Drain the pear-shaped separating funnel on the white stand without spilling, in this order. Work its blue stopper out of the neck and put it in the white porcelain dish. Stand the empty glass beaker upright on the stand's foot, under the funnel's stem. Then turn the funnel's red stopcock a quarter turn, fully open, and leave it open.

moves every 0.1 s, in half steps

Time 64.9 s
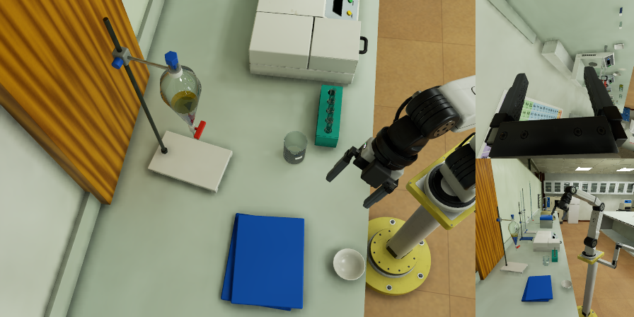C564 R535687321450583473580532450068

hold
R493500505498504500500
R480500512496508501500
R458500525492516503500
R438500541489524506500
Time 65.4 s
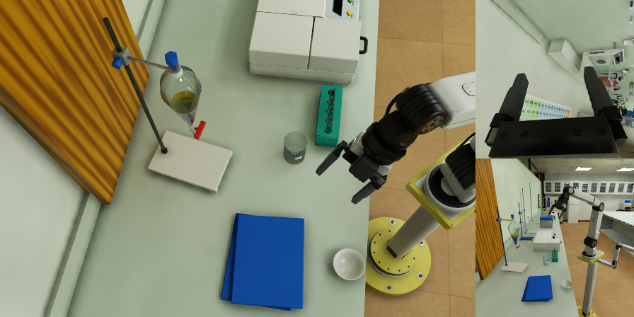C564 R529687325447581474575531442068

R427500557487530508500
R422498564485532509500
R421496572484534511500
R422496576484534511500
R425498582486534513500
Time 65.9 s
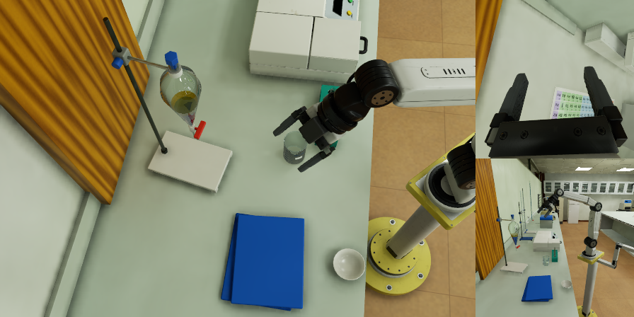C564 R508687343434573481552526419068

R425498586486534513500
R428496587484532515500
R428498589484532515500
R430498591484530515500
R430500591486530515500
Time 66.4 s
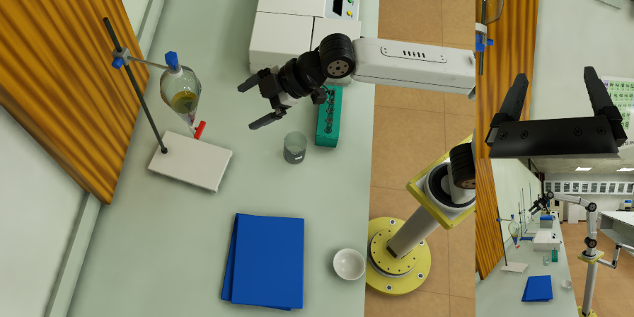C564 R489686366422562492524518405068

R433502593487528516500
R433504593487528516500
R432506591487526516500
R430512589487524516500
R432516587487522516500
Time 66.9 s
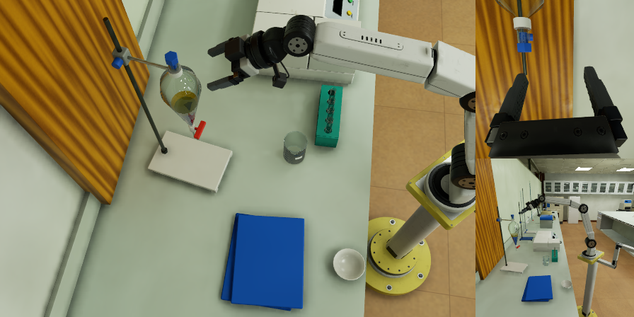C564 R471688390413550504499507400068

R435520582489522516500
R446518566490518514500
R461516545493512509500
R478508524497506507500
hold
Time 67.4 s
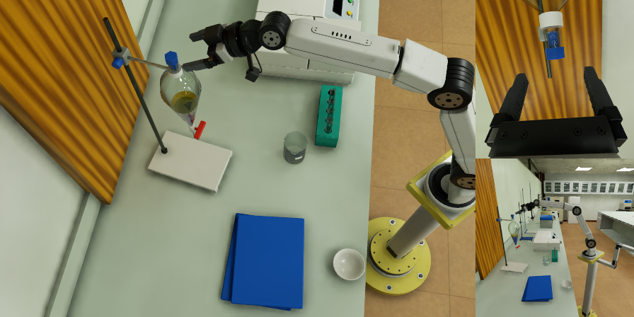C564 R460692402410542512487500401068

hold
hold
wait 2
R492504499500500500481
R480510501
R464516502
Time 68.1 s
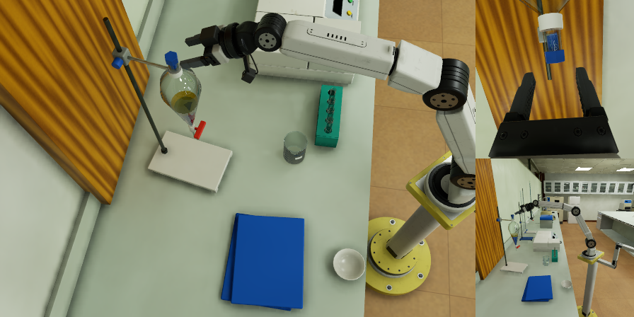C564 R457693403410542512487500401049

R454520504
R452522504
R458520505
R470514505
R482508503
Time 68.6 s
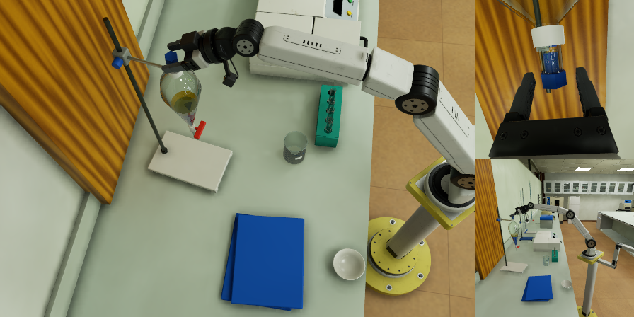C564 R447698404410542512487500401049

hold
hold
R500500500
R500500500500500500460
R500500500500500500460
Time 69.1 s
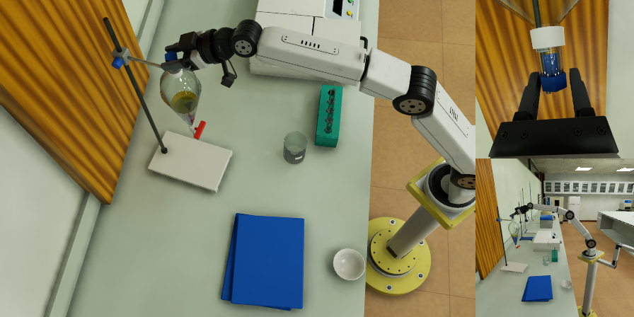C564 R447698404410542512487500401029

R500500500500500500466
hold
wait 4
R500500500500496500500
R500498498500490500500
R500496498500484498500
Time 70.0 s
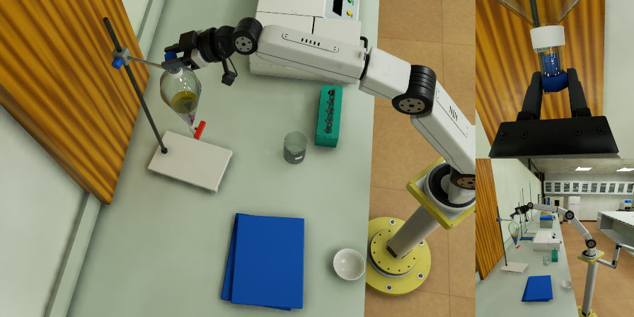C564 R447698403410542507492500400028

R500492498500478498500
R499488496500476500500
R499484496500476502500
R500476498500482502500
R500472498500490500500
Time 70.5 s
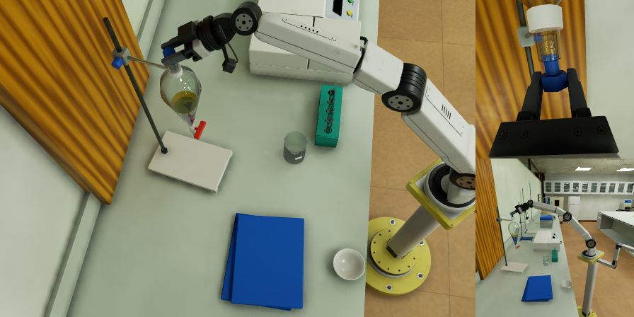C564 R447693403410542491510500401028

R500474498500496500500
R500482500
R500490502
hold
hold
hold
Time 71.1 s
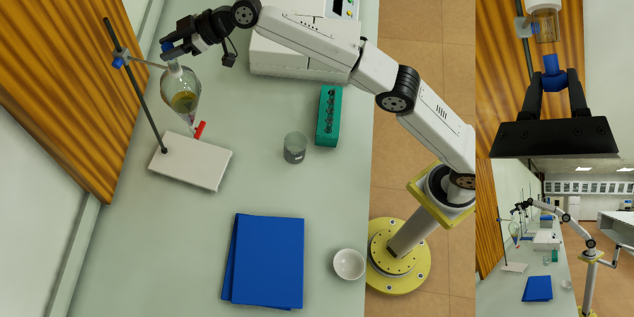C564 R447690403410542490511500401028

R512500490502494498500
R529500479504490497500
R547504466508484497500
R559512455509480494500
R566522448511476494500
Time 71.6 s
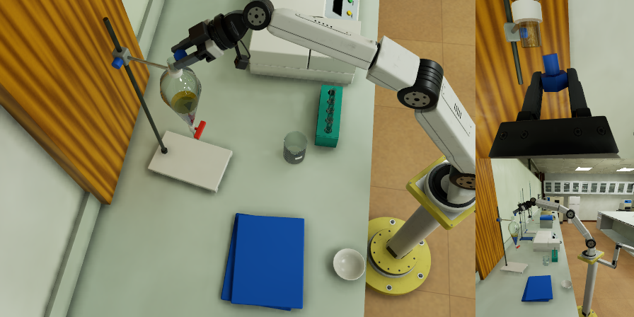C564 R455691396412545483522505403028

R572534445511474494500
R573546443510474496500
R575558441510472498500
R575568441510472498500
R573574443510472500500
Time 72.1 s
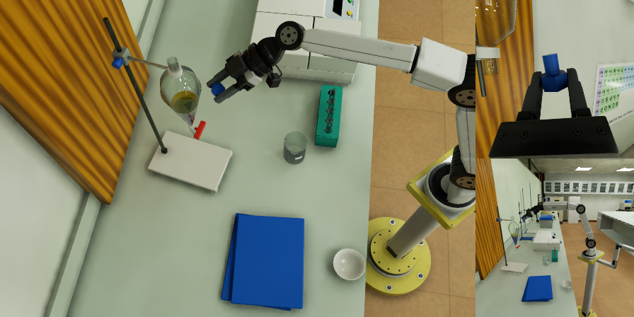C564 R475704382419549467544513411028

R572578443511474502500
R568582446511476502500
R566582446511476504500
R564584449511476504500
R564584449509478505500
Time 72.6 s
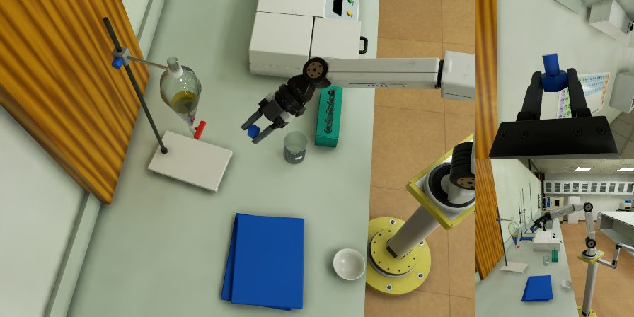C564 R493725367426550455562523425028

R563586451509480505500
R561588451511480506500
R561588453511480506500
R561588453511482504500
R561588453513482504500
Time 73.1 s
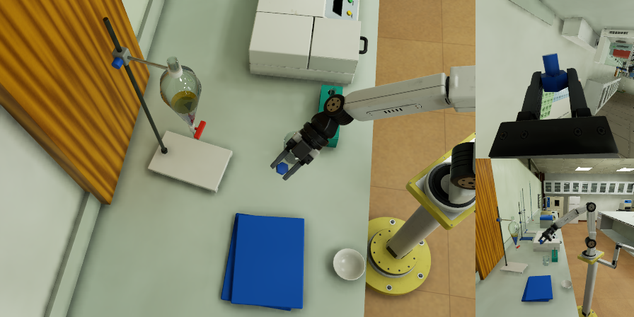C564 R509748355432551447572532439028

R561590453512480502500
R559592455514480502500
R559592455514480502500
R562592457514480500500
R562592457513480496500
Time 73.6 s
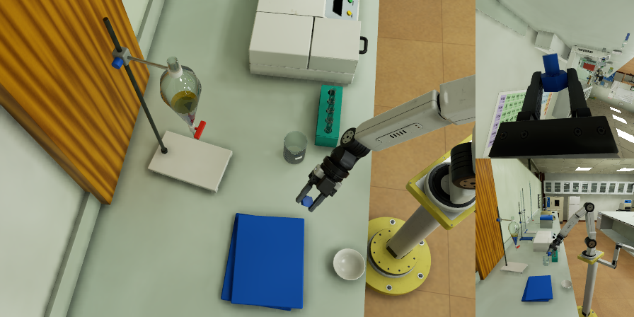C564 R525771343441557443581540456028

R562592457512480490500
R564592457507482483500
R566592456504482473500
R566592456501484469500
R568592456501484467500
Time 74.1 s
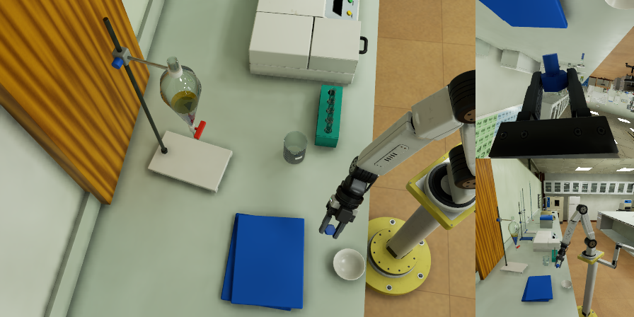C564 R541796332462569438592527473028

R568588458501484467500
R566584460501482469500
R561574465502484473500
R546556474503488479500
R528534485502492488500
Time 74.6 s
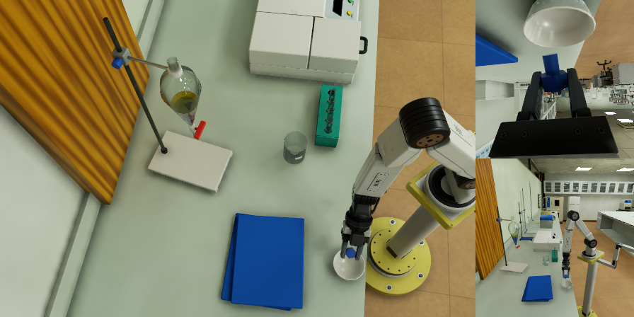C564 R558816322489576436599503486028

R513516494501496494500
hold
hold
R497508496
R497518492
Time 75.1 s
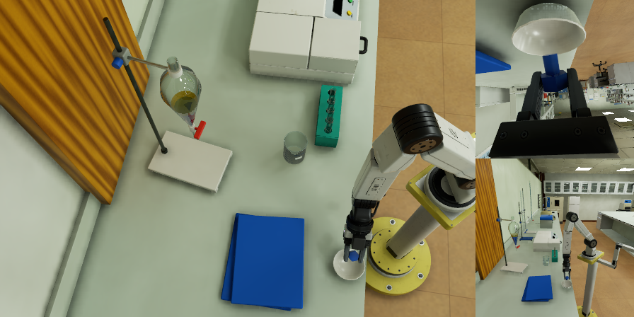C564 R559818321492577436599500488028

R496532489
R494542487
R496544487
R498538488
R499526492
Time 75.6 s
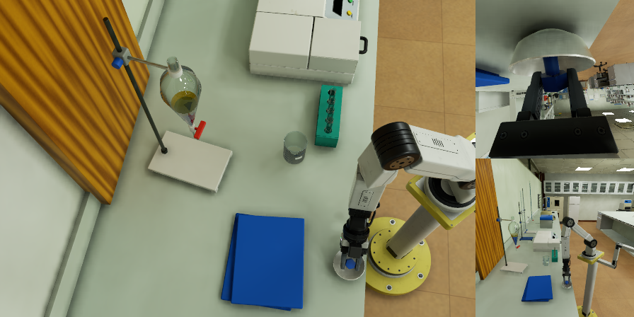C564 R558828318492577436599500488028

R499516496
R500508498
R500502500500500500510
R500500500500500500508
hold
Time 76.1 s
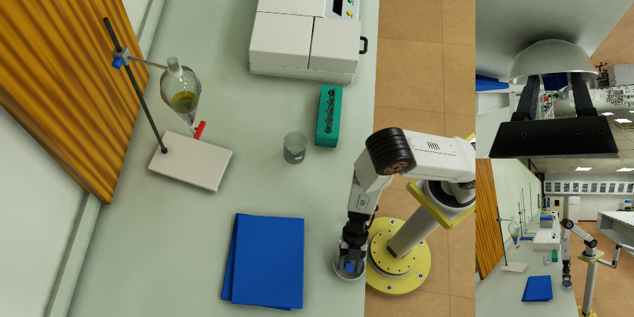C564 R558830317492577436599500488036

hold
hold
hold
hold
hold
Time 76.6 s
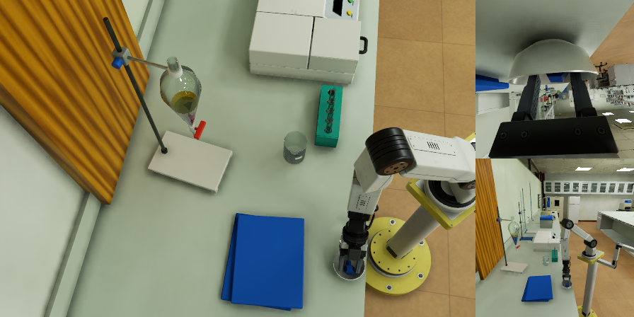C564 R558830317492577436599500488036

R500498500
R500488500
R498476500
R491456506499504504500
R480436516499508508500
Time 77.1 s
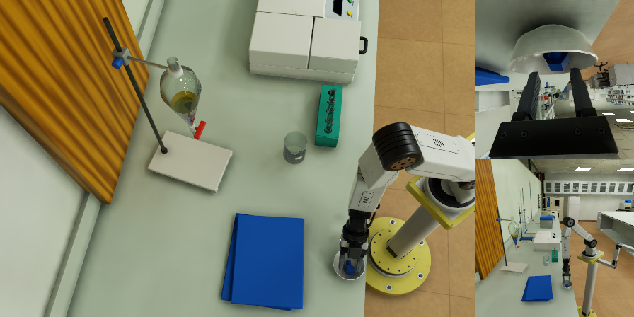C564 R557825318491576436599501487036

R464424528498512514500
R454422540499514520500
R451428549506510523500
R454438552512502524500
R460452553522492525500
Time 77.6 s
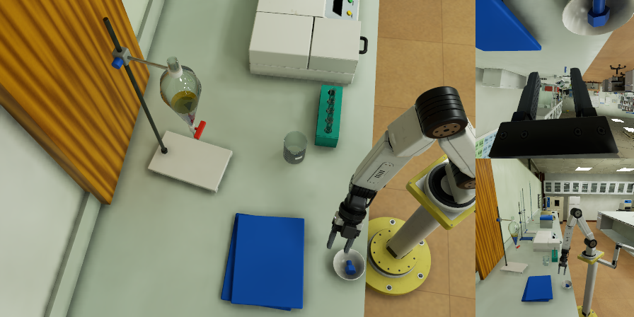C564 R546807328472575440596519479036

R464462553530484523500
R466468552534482523500
R469474554536482522500
R471478558538482520500
R472480560540484518500
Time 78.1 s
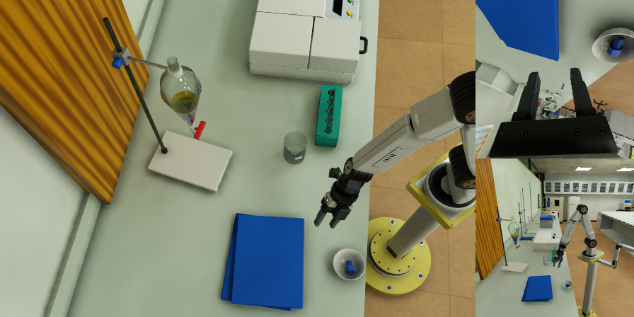C564 R538798343464584459591541504036

R472484562539484516500
R472488564541484513500
R475490567543486513500
R475492569543486513500
R478498571542486509500
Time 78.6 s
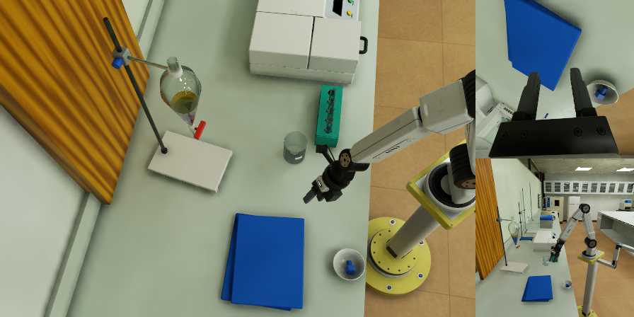C564 R531795360456589486583546532036

R478502573544486507500
R480506574544486507500
R482508576543486505500
R482512576543486503500
R485518578543484503500
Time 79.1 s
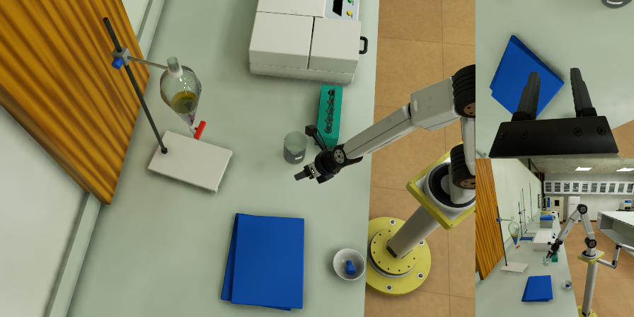C564 R525797379452586515575532558036

R487524579543484501500
R489528579543484501500
R491532579540482499500
R492534572536482498500
R495528556528486499500
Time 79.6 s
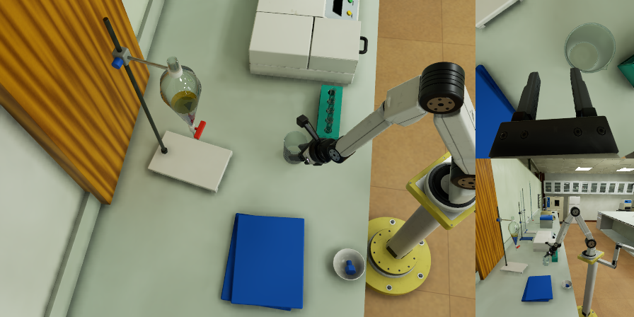C564 R522804400447577537563507577036

R500520536518490499500
R501510518510496500500
hold
R500500500500500500500
hold
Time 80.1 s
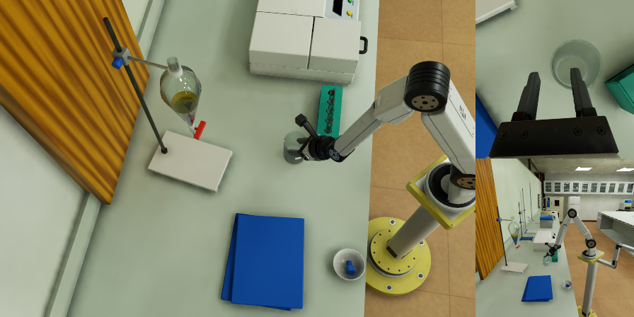C564 R522807404445573541560500580036

hold
R496508501500500500497
R490520504
R485534509
R482544513
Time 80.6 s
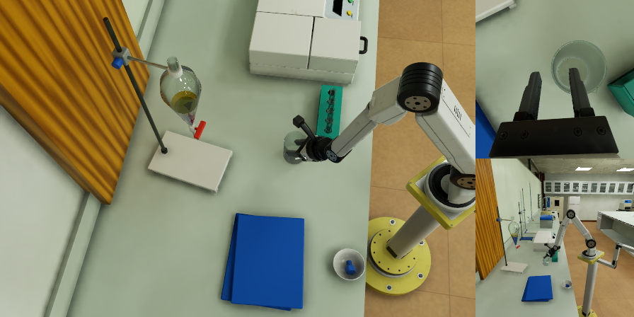C564 R520811405445573541560500580033

R480546516
R484542513
R489528508
R493516505
hold
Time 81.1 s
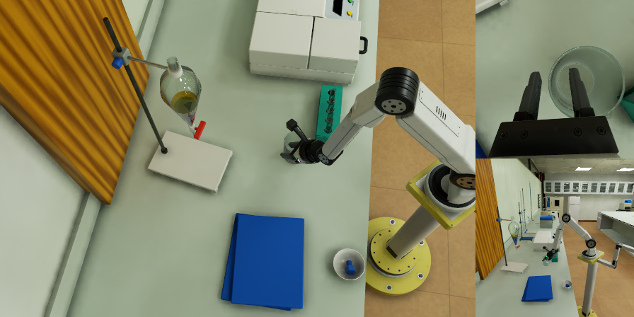C564 R517820408445573541560500580033

hold
hold
R500500500500500500467
hold
hold
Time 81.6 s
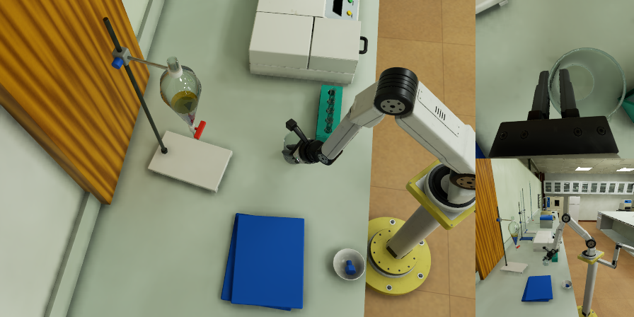C564 R516820408445573541560500580011

hold
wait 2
R500490500
R498478500
R492458501
R482446501
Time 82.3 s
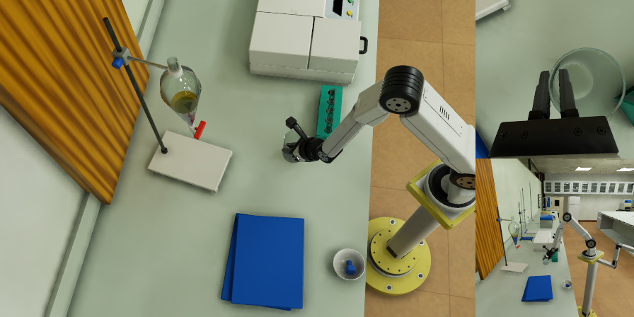C564 R516815408445573541560500580010

R459440497502498500500
R436442495502496500500
R419450487500494500500
R410458481500494500500
R404472474500494500500
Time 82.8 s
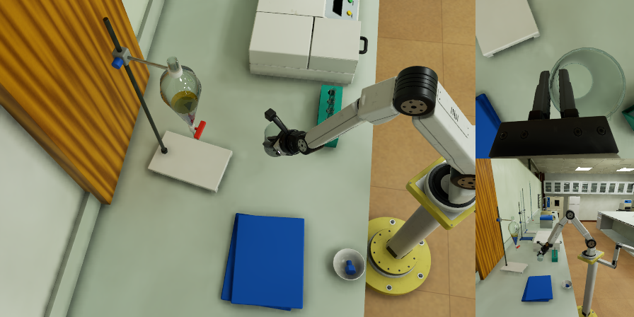C564 R499802406444573539557500582010

R401482468500494500500
R402496462500494500500
R404506459500494500500
R406518461500494500500
R407526467500494500500
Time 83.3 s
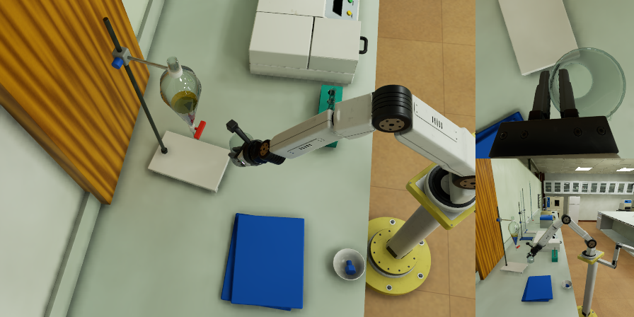C564 R474801396442573536553500585010

R410530475500494500500
R416530482
R436524491500496502500
R459518497
R480508501500498500500
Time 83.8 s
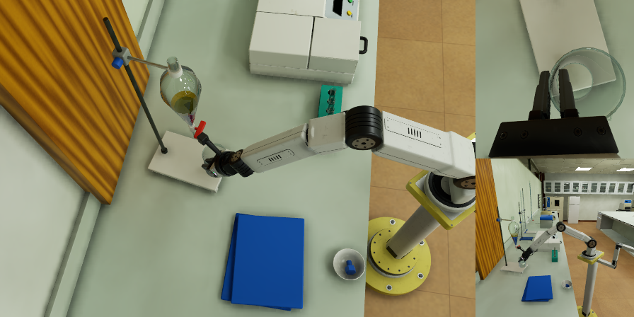C564 R455808392441573534550500587010

hold
hold
hold
hold
R491502506
R480506512
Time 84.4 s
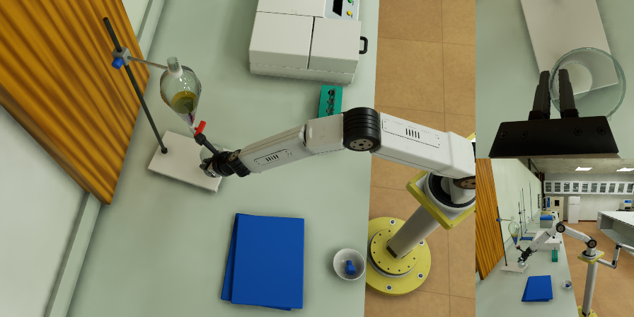C564 R454809392441573534550500587010

R467512522
R458514525
R459518523
R468518518
R482514511
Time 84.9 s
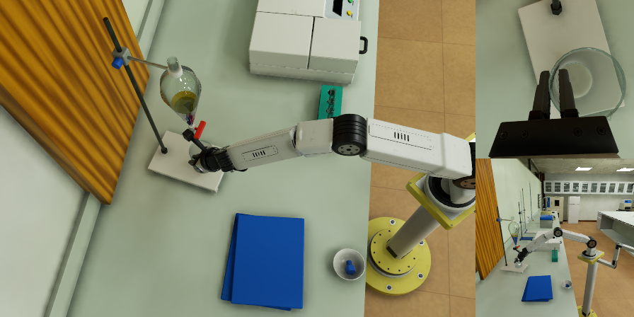C564 R444813398441573534550500587010

R493510505
hold
R500504500500500500515
hold
hold
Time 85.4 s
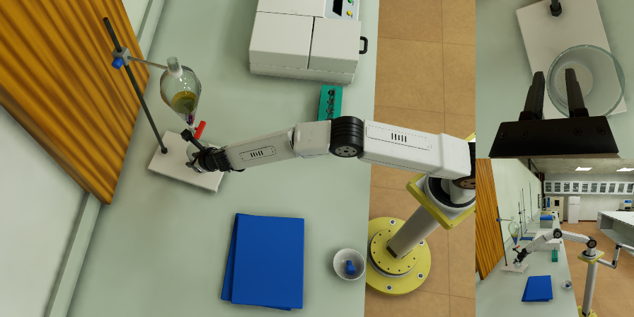C564 R444814398441573534550500587025

hold
hold
hold
R506490497
R511478494
R522460486
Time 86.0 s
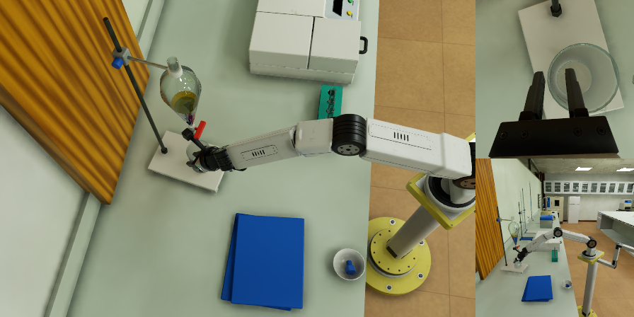C564 R445811397441573534550500587025

R533450482502500498506
R544444482507496495500
R550448485516490489500
R547458490530484485500
R540468497544478482500
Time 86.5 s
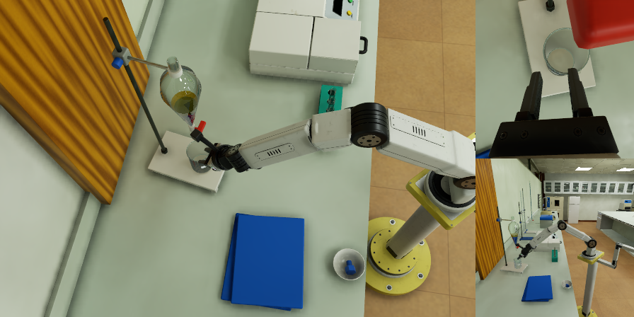C564 R456798394444572540541482589031

R533472503554474483500
R527472504558470484500
R523472504560470486500
R521470505561468488500
R521468505561468490500
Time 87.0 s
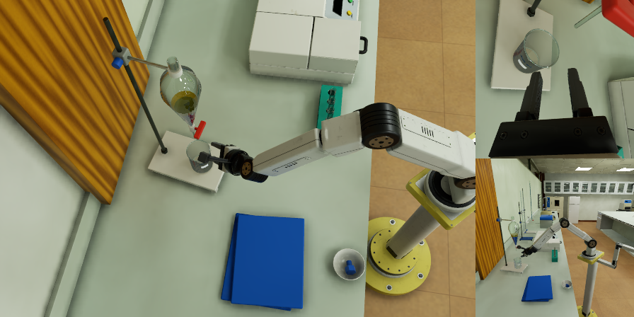C564 R463791395438553558513434574031

R519464507560466494500
R517464507558464496500
R515462508557462500500
R512458508555460503500
R507456507554458507500
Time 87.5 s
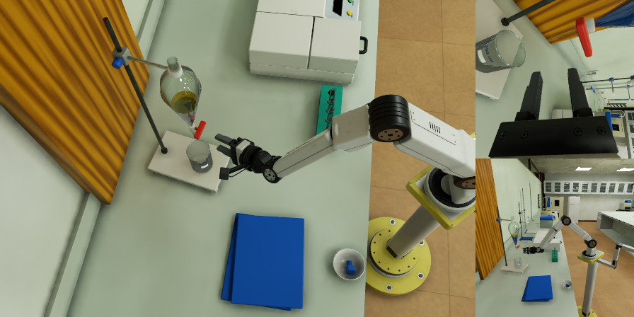C564 R467780397418522553495405531031

R499458506551458512500
R493464505545460513500
R490472504532468511500
R492482501520476509500
hold
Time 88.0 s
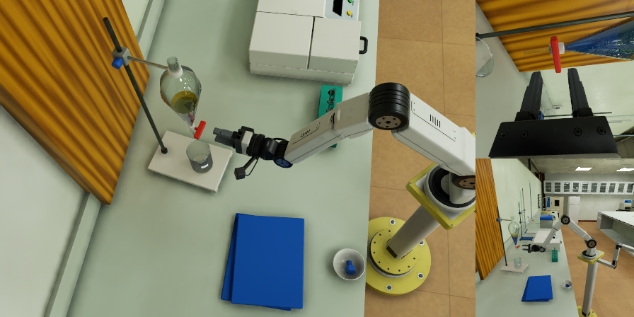C564 R466773398405501531499400501031

R498498500504496501500
hold
hold
hold
R492500503500500500497
R481500507
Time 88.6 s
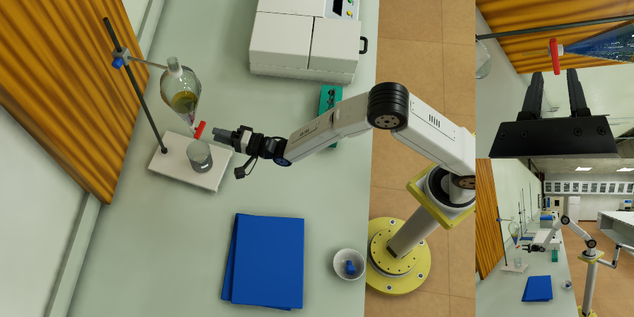C564 R465773398405500531500400500028

R467498512
R458498513
R458500513
R463500510
R475498508
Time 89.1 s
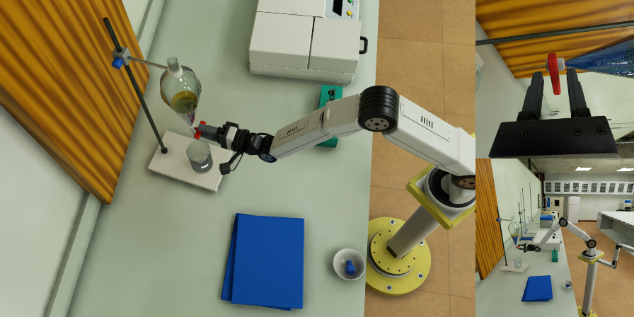C564 R455773401405500531500400500028

R485498505
hold
hold
hold
R500500500498500500472
hold
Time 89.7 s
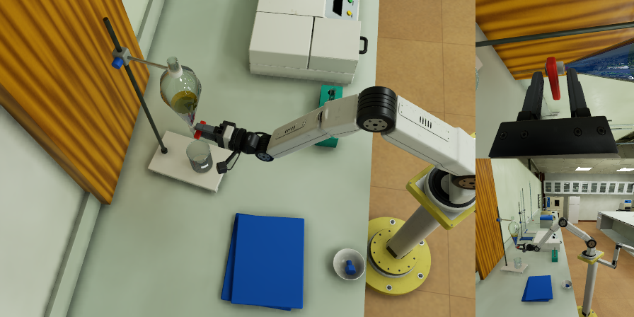C564 R454773402405500531500400500028

hold
hold
hold
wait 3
R500498500490500504500
R500498500479500508500
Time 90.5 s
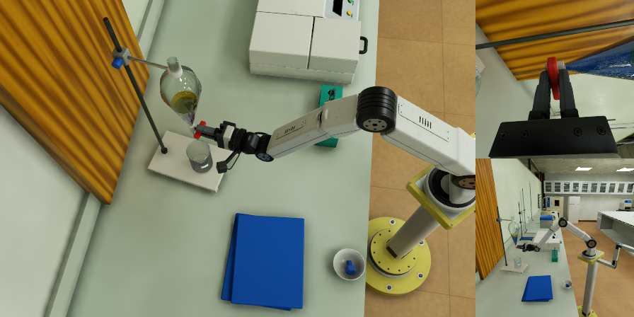C564 R454773402405500531501400505010

R500500500460500513500
R500500500444500520500
R500500500433500522500
R500500500429500522500
R500500500429500522500
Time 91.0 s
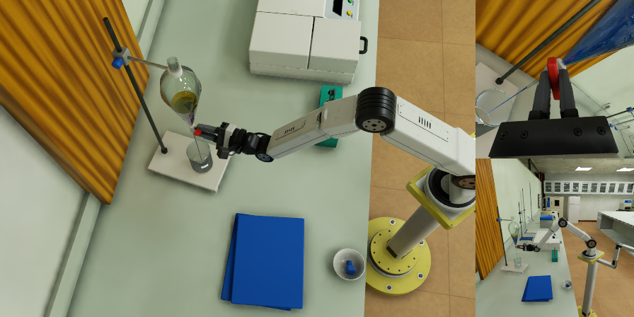C564 R454773402405498531519419555010

R500500500428500520500
R500500500426500521500
R500502500426498521500
R500502498430498518500
R500502498438496517500
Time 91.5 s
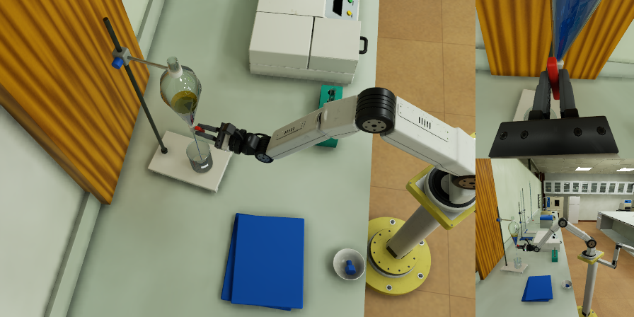C564 R454773402405499533532472591010

R500502498449496513500
R500502498459496511500
R500502498473496507500
R500502498482496503500
hold
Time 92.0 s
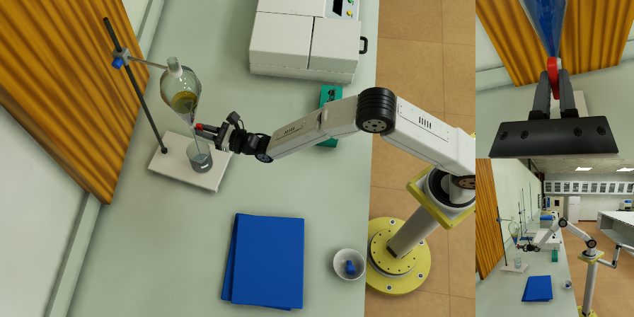C564 R454773402406499533533500594010

hold
hold
R500502498498496498521
hold
hold
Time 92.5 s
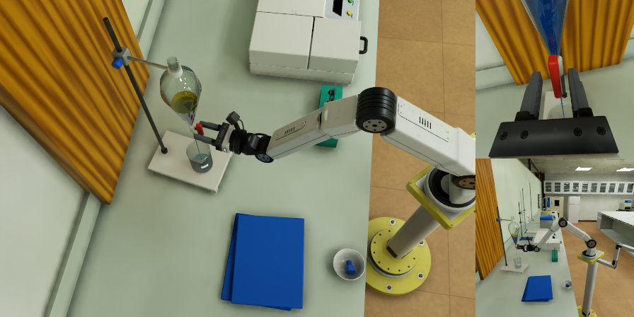C564 R454773402405500532532501595031

hold
R504498499
R513498496
R529498491
R548496484
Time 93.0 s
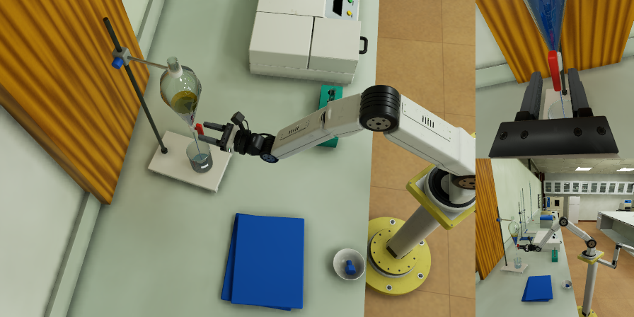C564 R458773400405500531531501595031

R563492477500500500537
R573488475
R567488478
R552490483
R531494489
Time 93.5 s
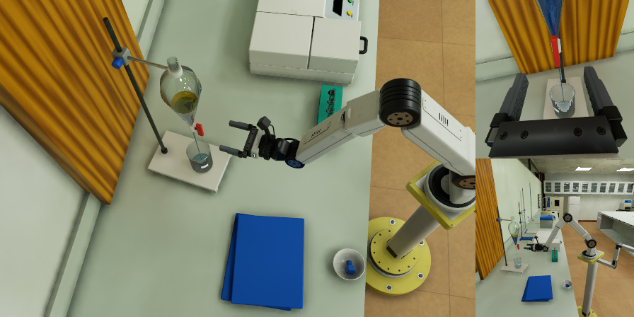C564 R474770395405501531531501595068

hold
R502500500
hold
hold
R500500500
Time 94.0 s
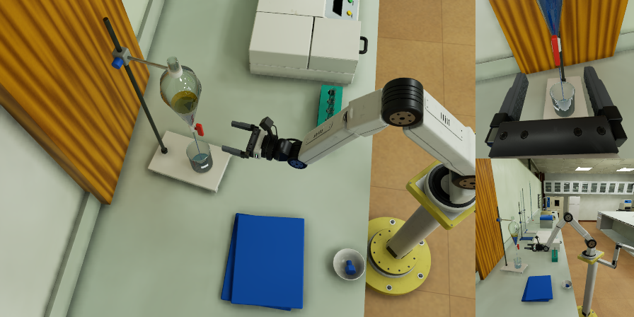C564 R475770395405500531531501595068

hold
hold
hold
hold
hold
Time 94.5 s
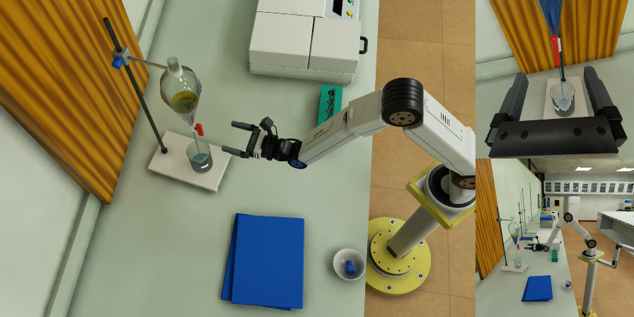C564 R475770395405500531531501595068

hold
hold
hold
hold
hold
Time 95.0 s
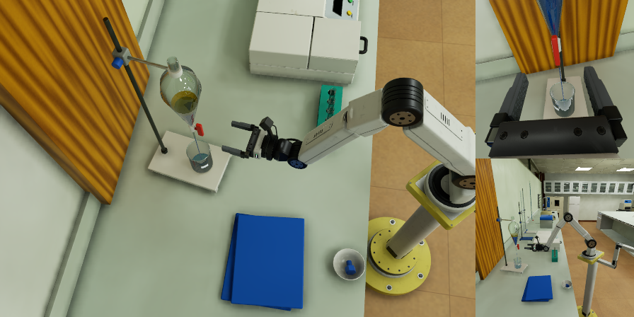C564 R475770395405500531531501595068

hold
hold
hold
hold
hold
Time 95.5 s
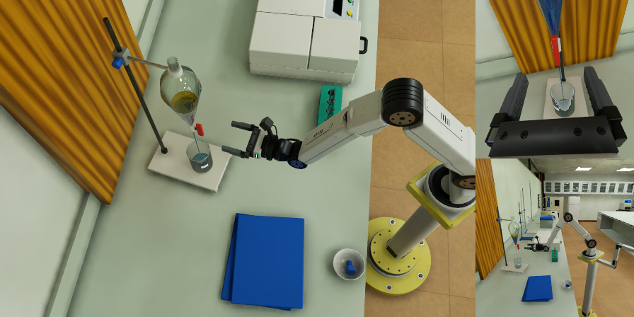C564 R475770395405500531531501595068

hold
hold
hold
hold
hold
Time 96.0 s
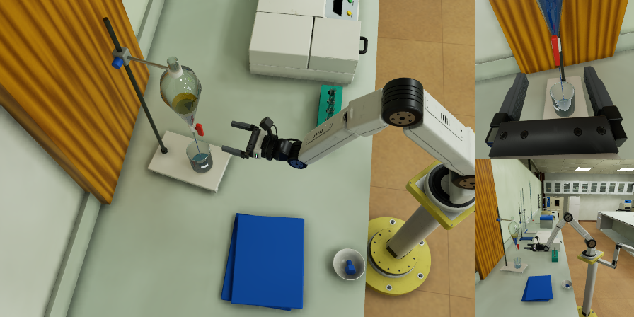C564 R475770395405500531531501595068

hold
hold
hold
hold
hold
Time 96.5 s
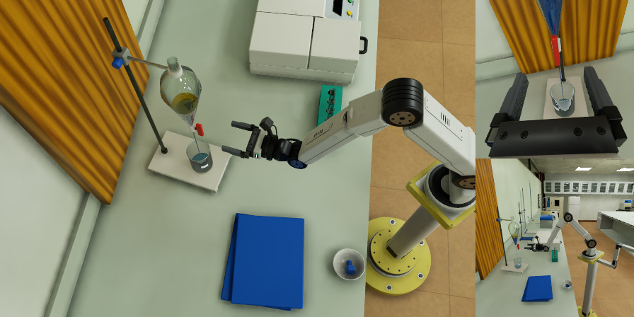C564 R475770395405500531531501595068

hold
hold
hold
hold
hold
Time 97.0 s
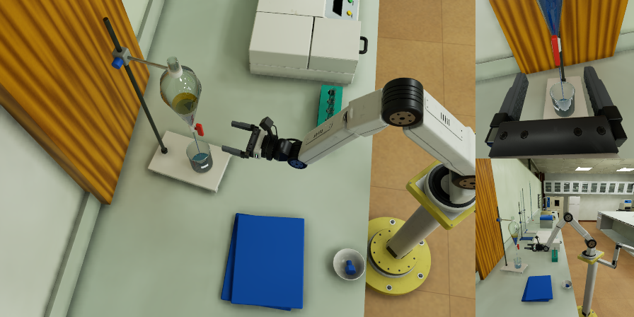C564 R475770395405500531531501595068

hold
hold
hold
hold
hold
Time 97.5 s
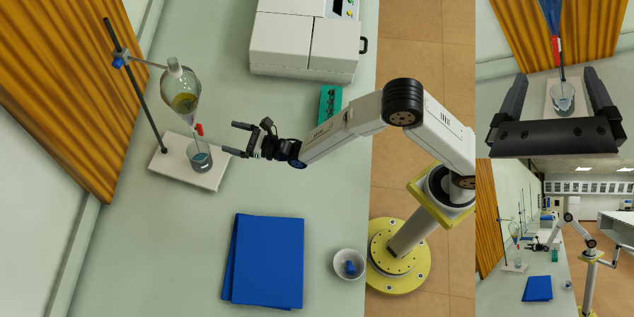C564 R475770395405500531531501595068

hold
hold
hold
hold
hold
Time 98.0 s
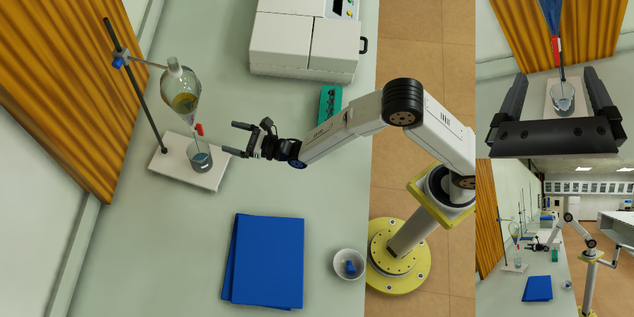C564 R475770395405500531531501595068

hold
hold
hold
hold
hold
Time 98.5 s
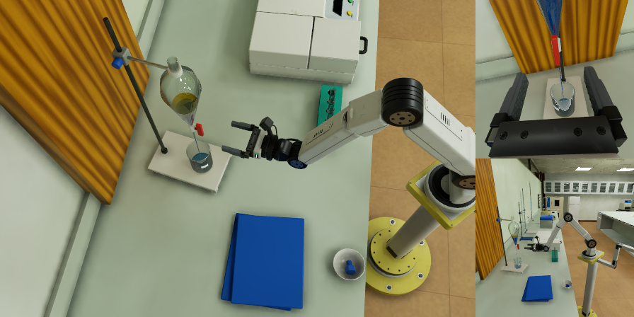C564 R475770395405500531531501595068

hold
hold
hold
hold
hold
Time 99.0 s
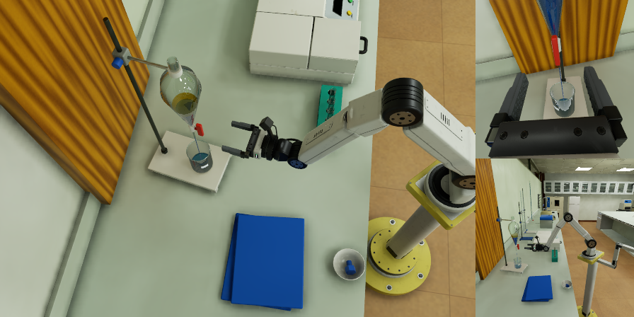C564 R475770395405500531531501595068

hold
hold
hold
hold
hold
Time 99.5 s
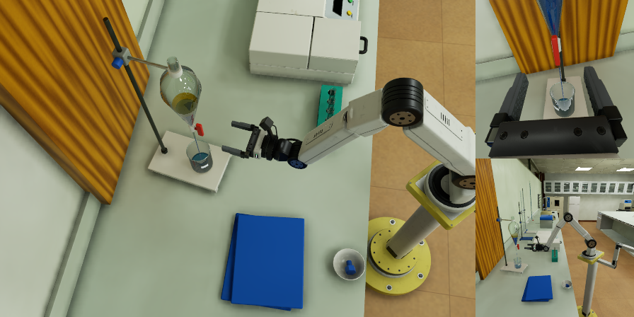C564 R475770395405500531531501595068

hold
hold
hold
hold
hold
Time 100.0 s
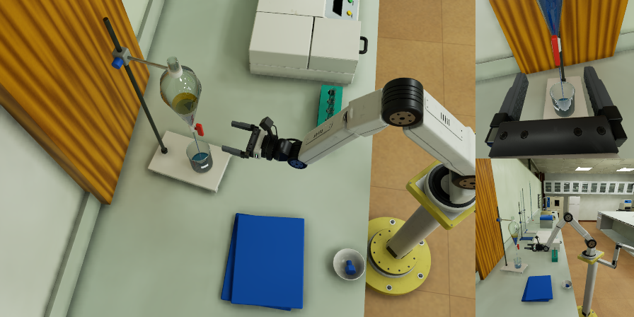C564 R475770395405500531531501595068

hold
hold
hold
hold
hold
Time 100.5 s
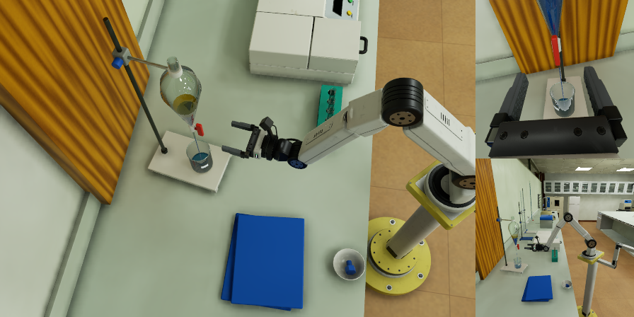C564 R475770395405500531531501595068

hold
hold
hold
hold
hold
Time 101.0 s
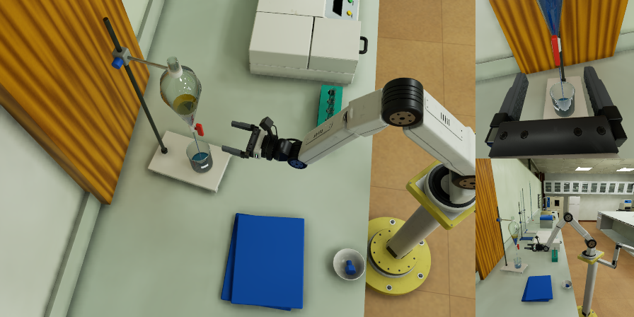C564 R475770395405500531531501595068

hold
hold
hold
hold
hold
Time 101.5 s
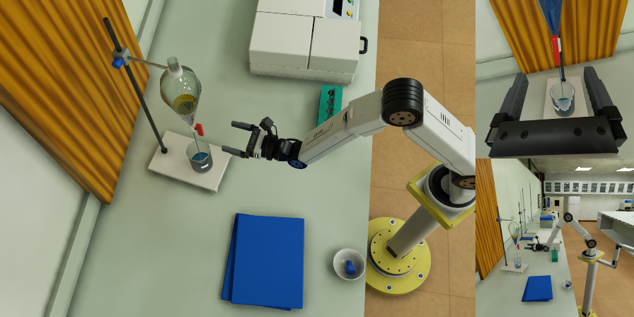C564 R475770395405500531531501595068

hold
hold
hold
hold
hold
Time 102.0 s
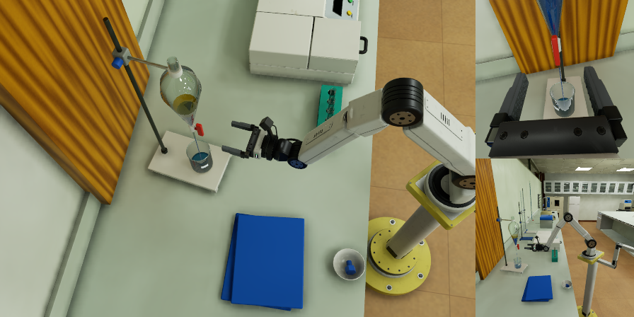C564 R475770395405500531531501595068

hold
hold
hold
hold
hold
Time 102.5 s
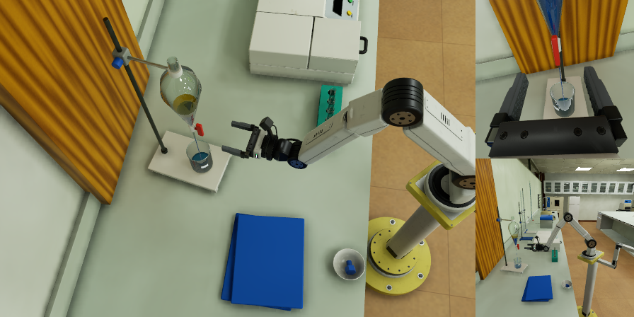C564 R475770395405500531531501595068

hold
hold
hold
hold
hold
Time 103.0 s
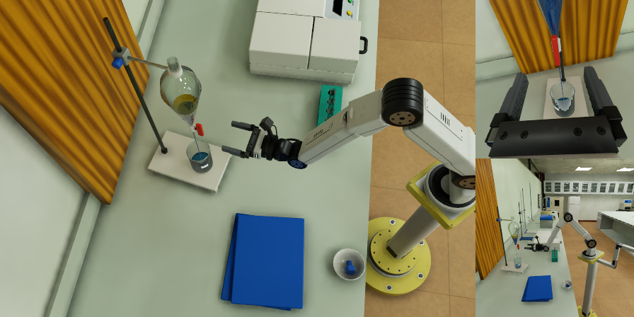C564 R475770395405500531531501595068

hold
hold
hold
hold
hold
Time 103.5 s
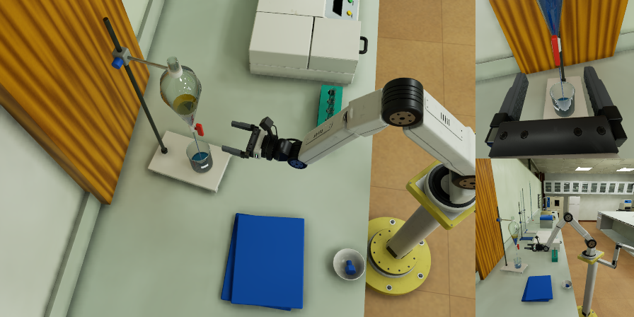C564 R475770395405500531531501595068

hold
hold
hold
hold
hold
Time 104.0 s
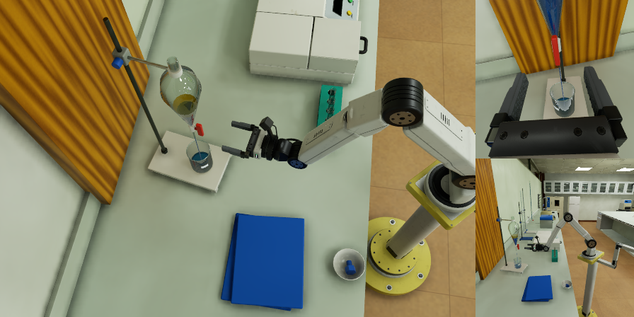C564 R475770395405500531531501595068

hold
hold
hold
hold
hold
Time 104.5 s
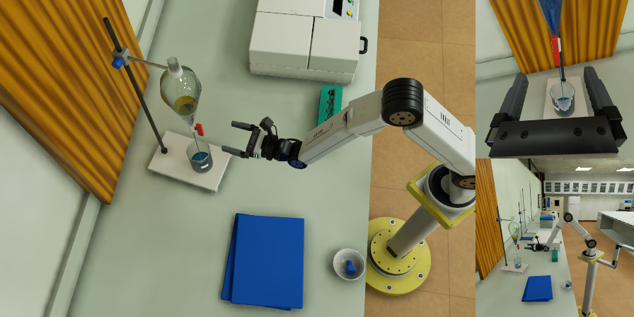C564 R475770395405500531531501595068

hold
hold
hold
hold
hold
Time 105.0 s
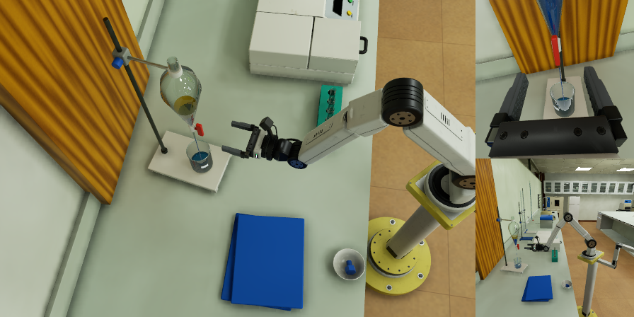C564 R475770395405500531531501595068

hold
hold
hold
hold
hold
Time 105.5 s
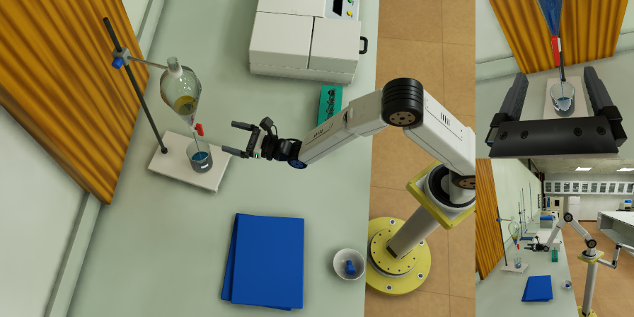C564 R475770395405500531531501595068

hold
hold
hold
hold
hold
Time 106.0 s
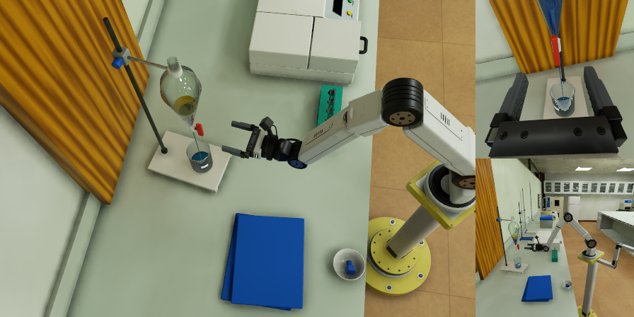C564 R475770395405500531531501595068

hold
hold
hold
hold
hold
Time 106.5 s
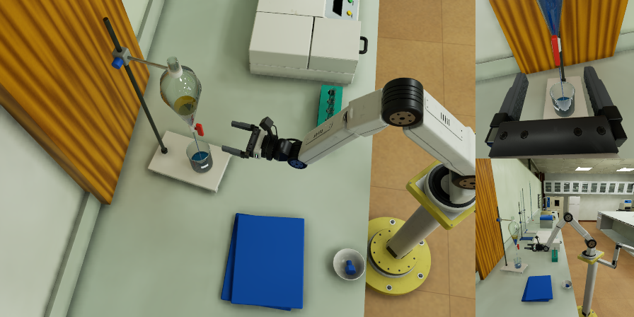C564 R475770395405500531531501595068

hold
hold
hold
hold
hold
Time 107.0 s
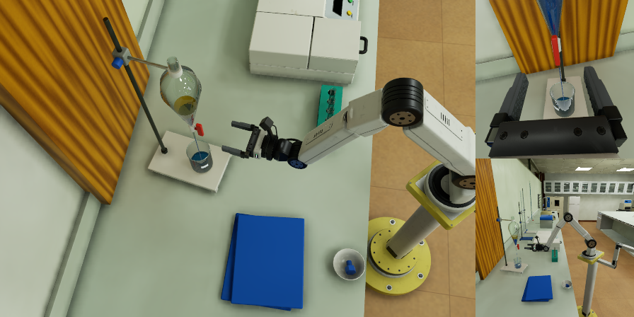C564 R475770395405500531531501595068

hold
hold
hold
hold
hold
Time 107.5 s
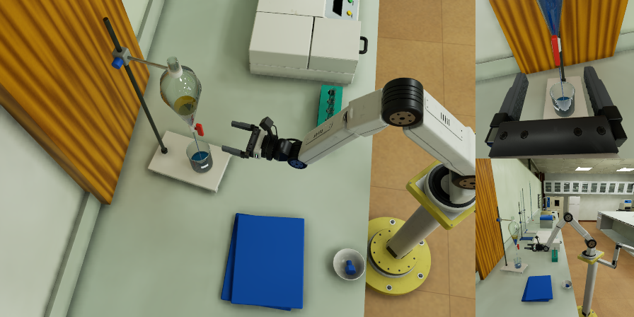C564 R475770395405500531531501595068

hold
hold
hold
hold
hold
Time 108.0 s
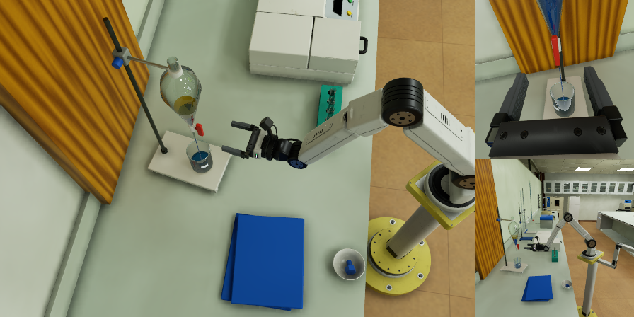C564 R475770395405500531531501595068

hold
hold
hold
hold
hold
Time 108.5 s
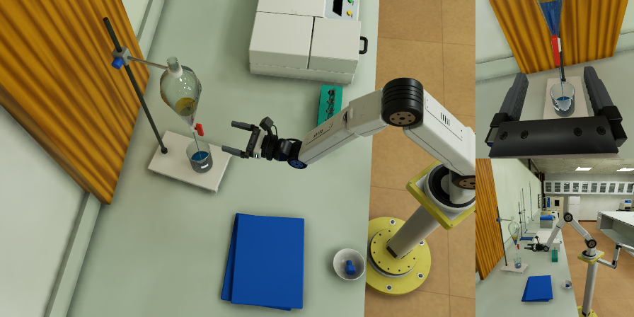C564 R475770395405500531531501595068

hold
hold
hold
hold
hold
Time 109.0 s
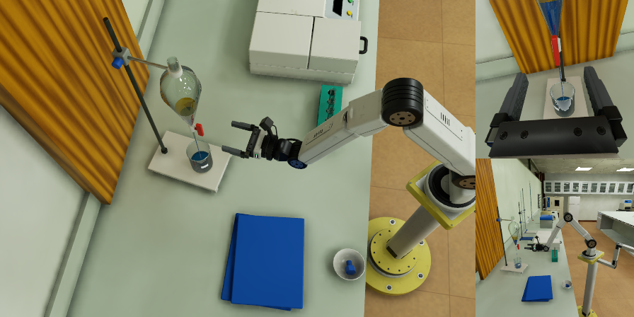C564 R475770395405500531531501595068

hold
hold
hold
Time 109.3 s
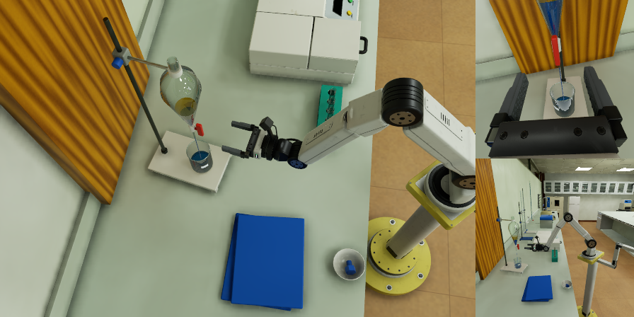C564 R475770395405500531531501595068

hold
hold
hold
hold
hold
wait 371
done
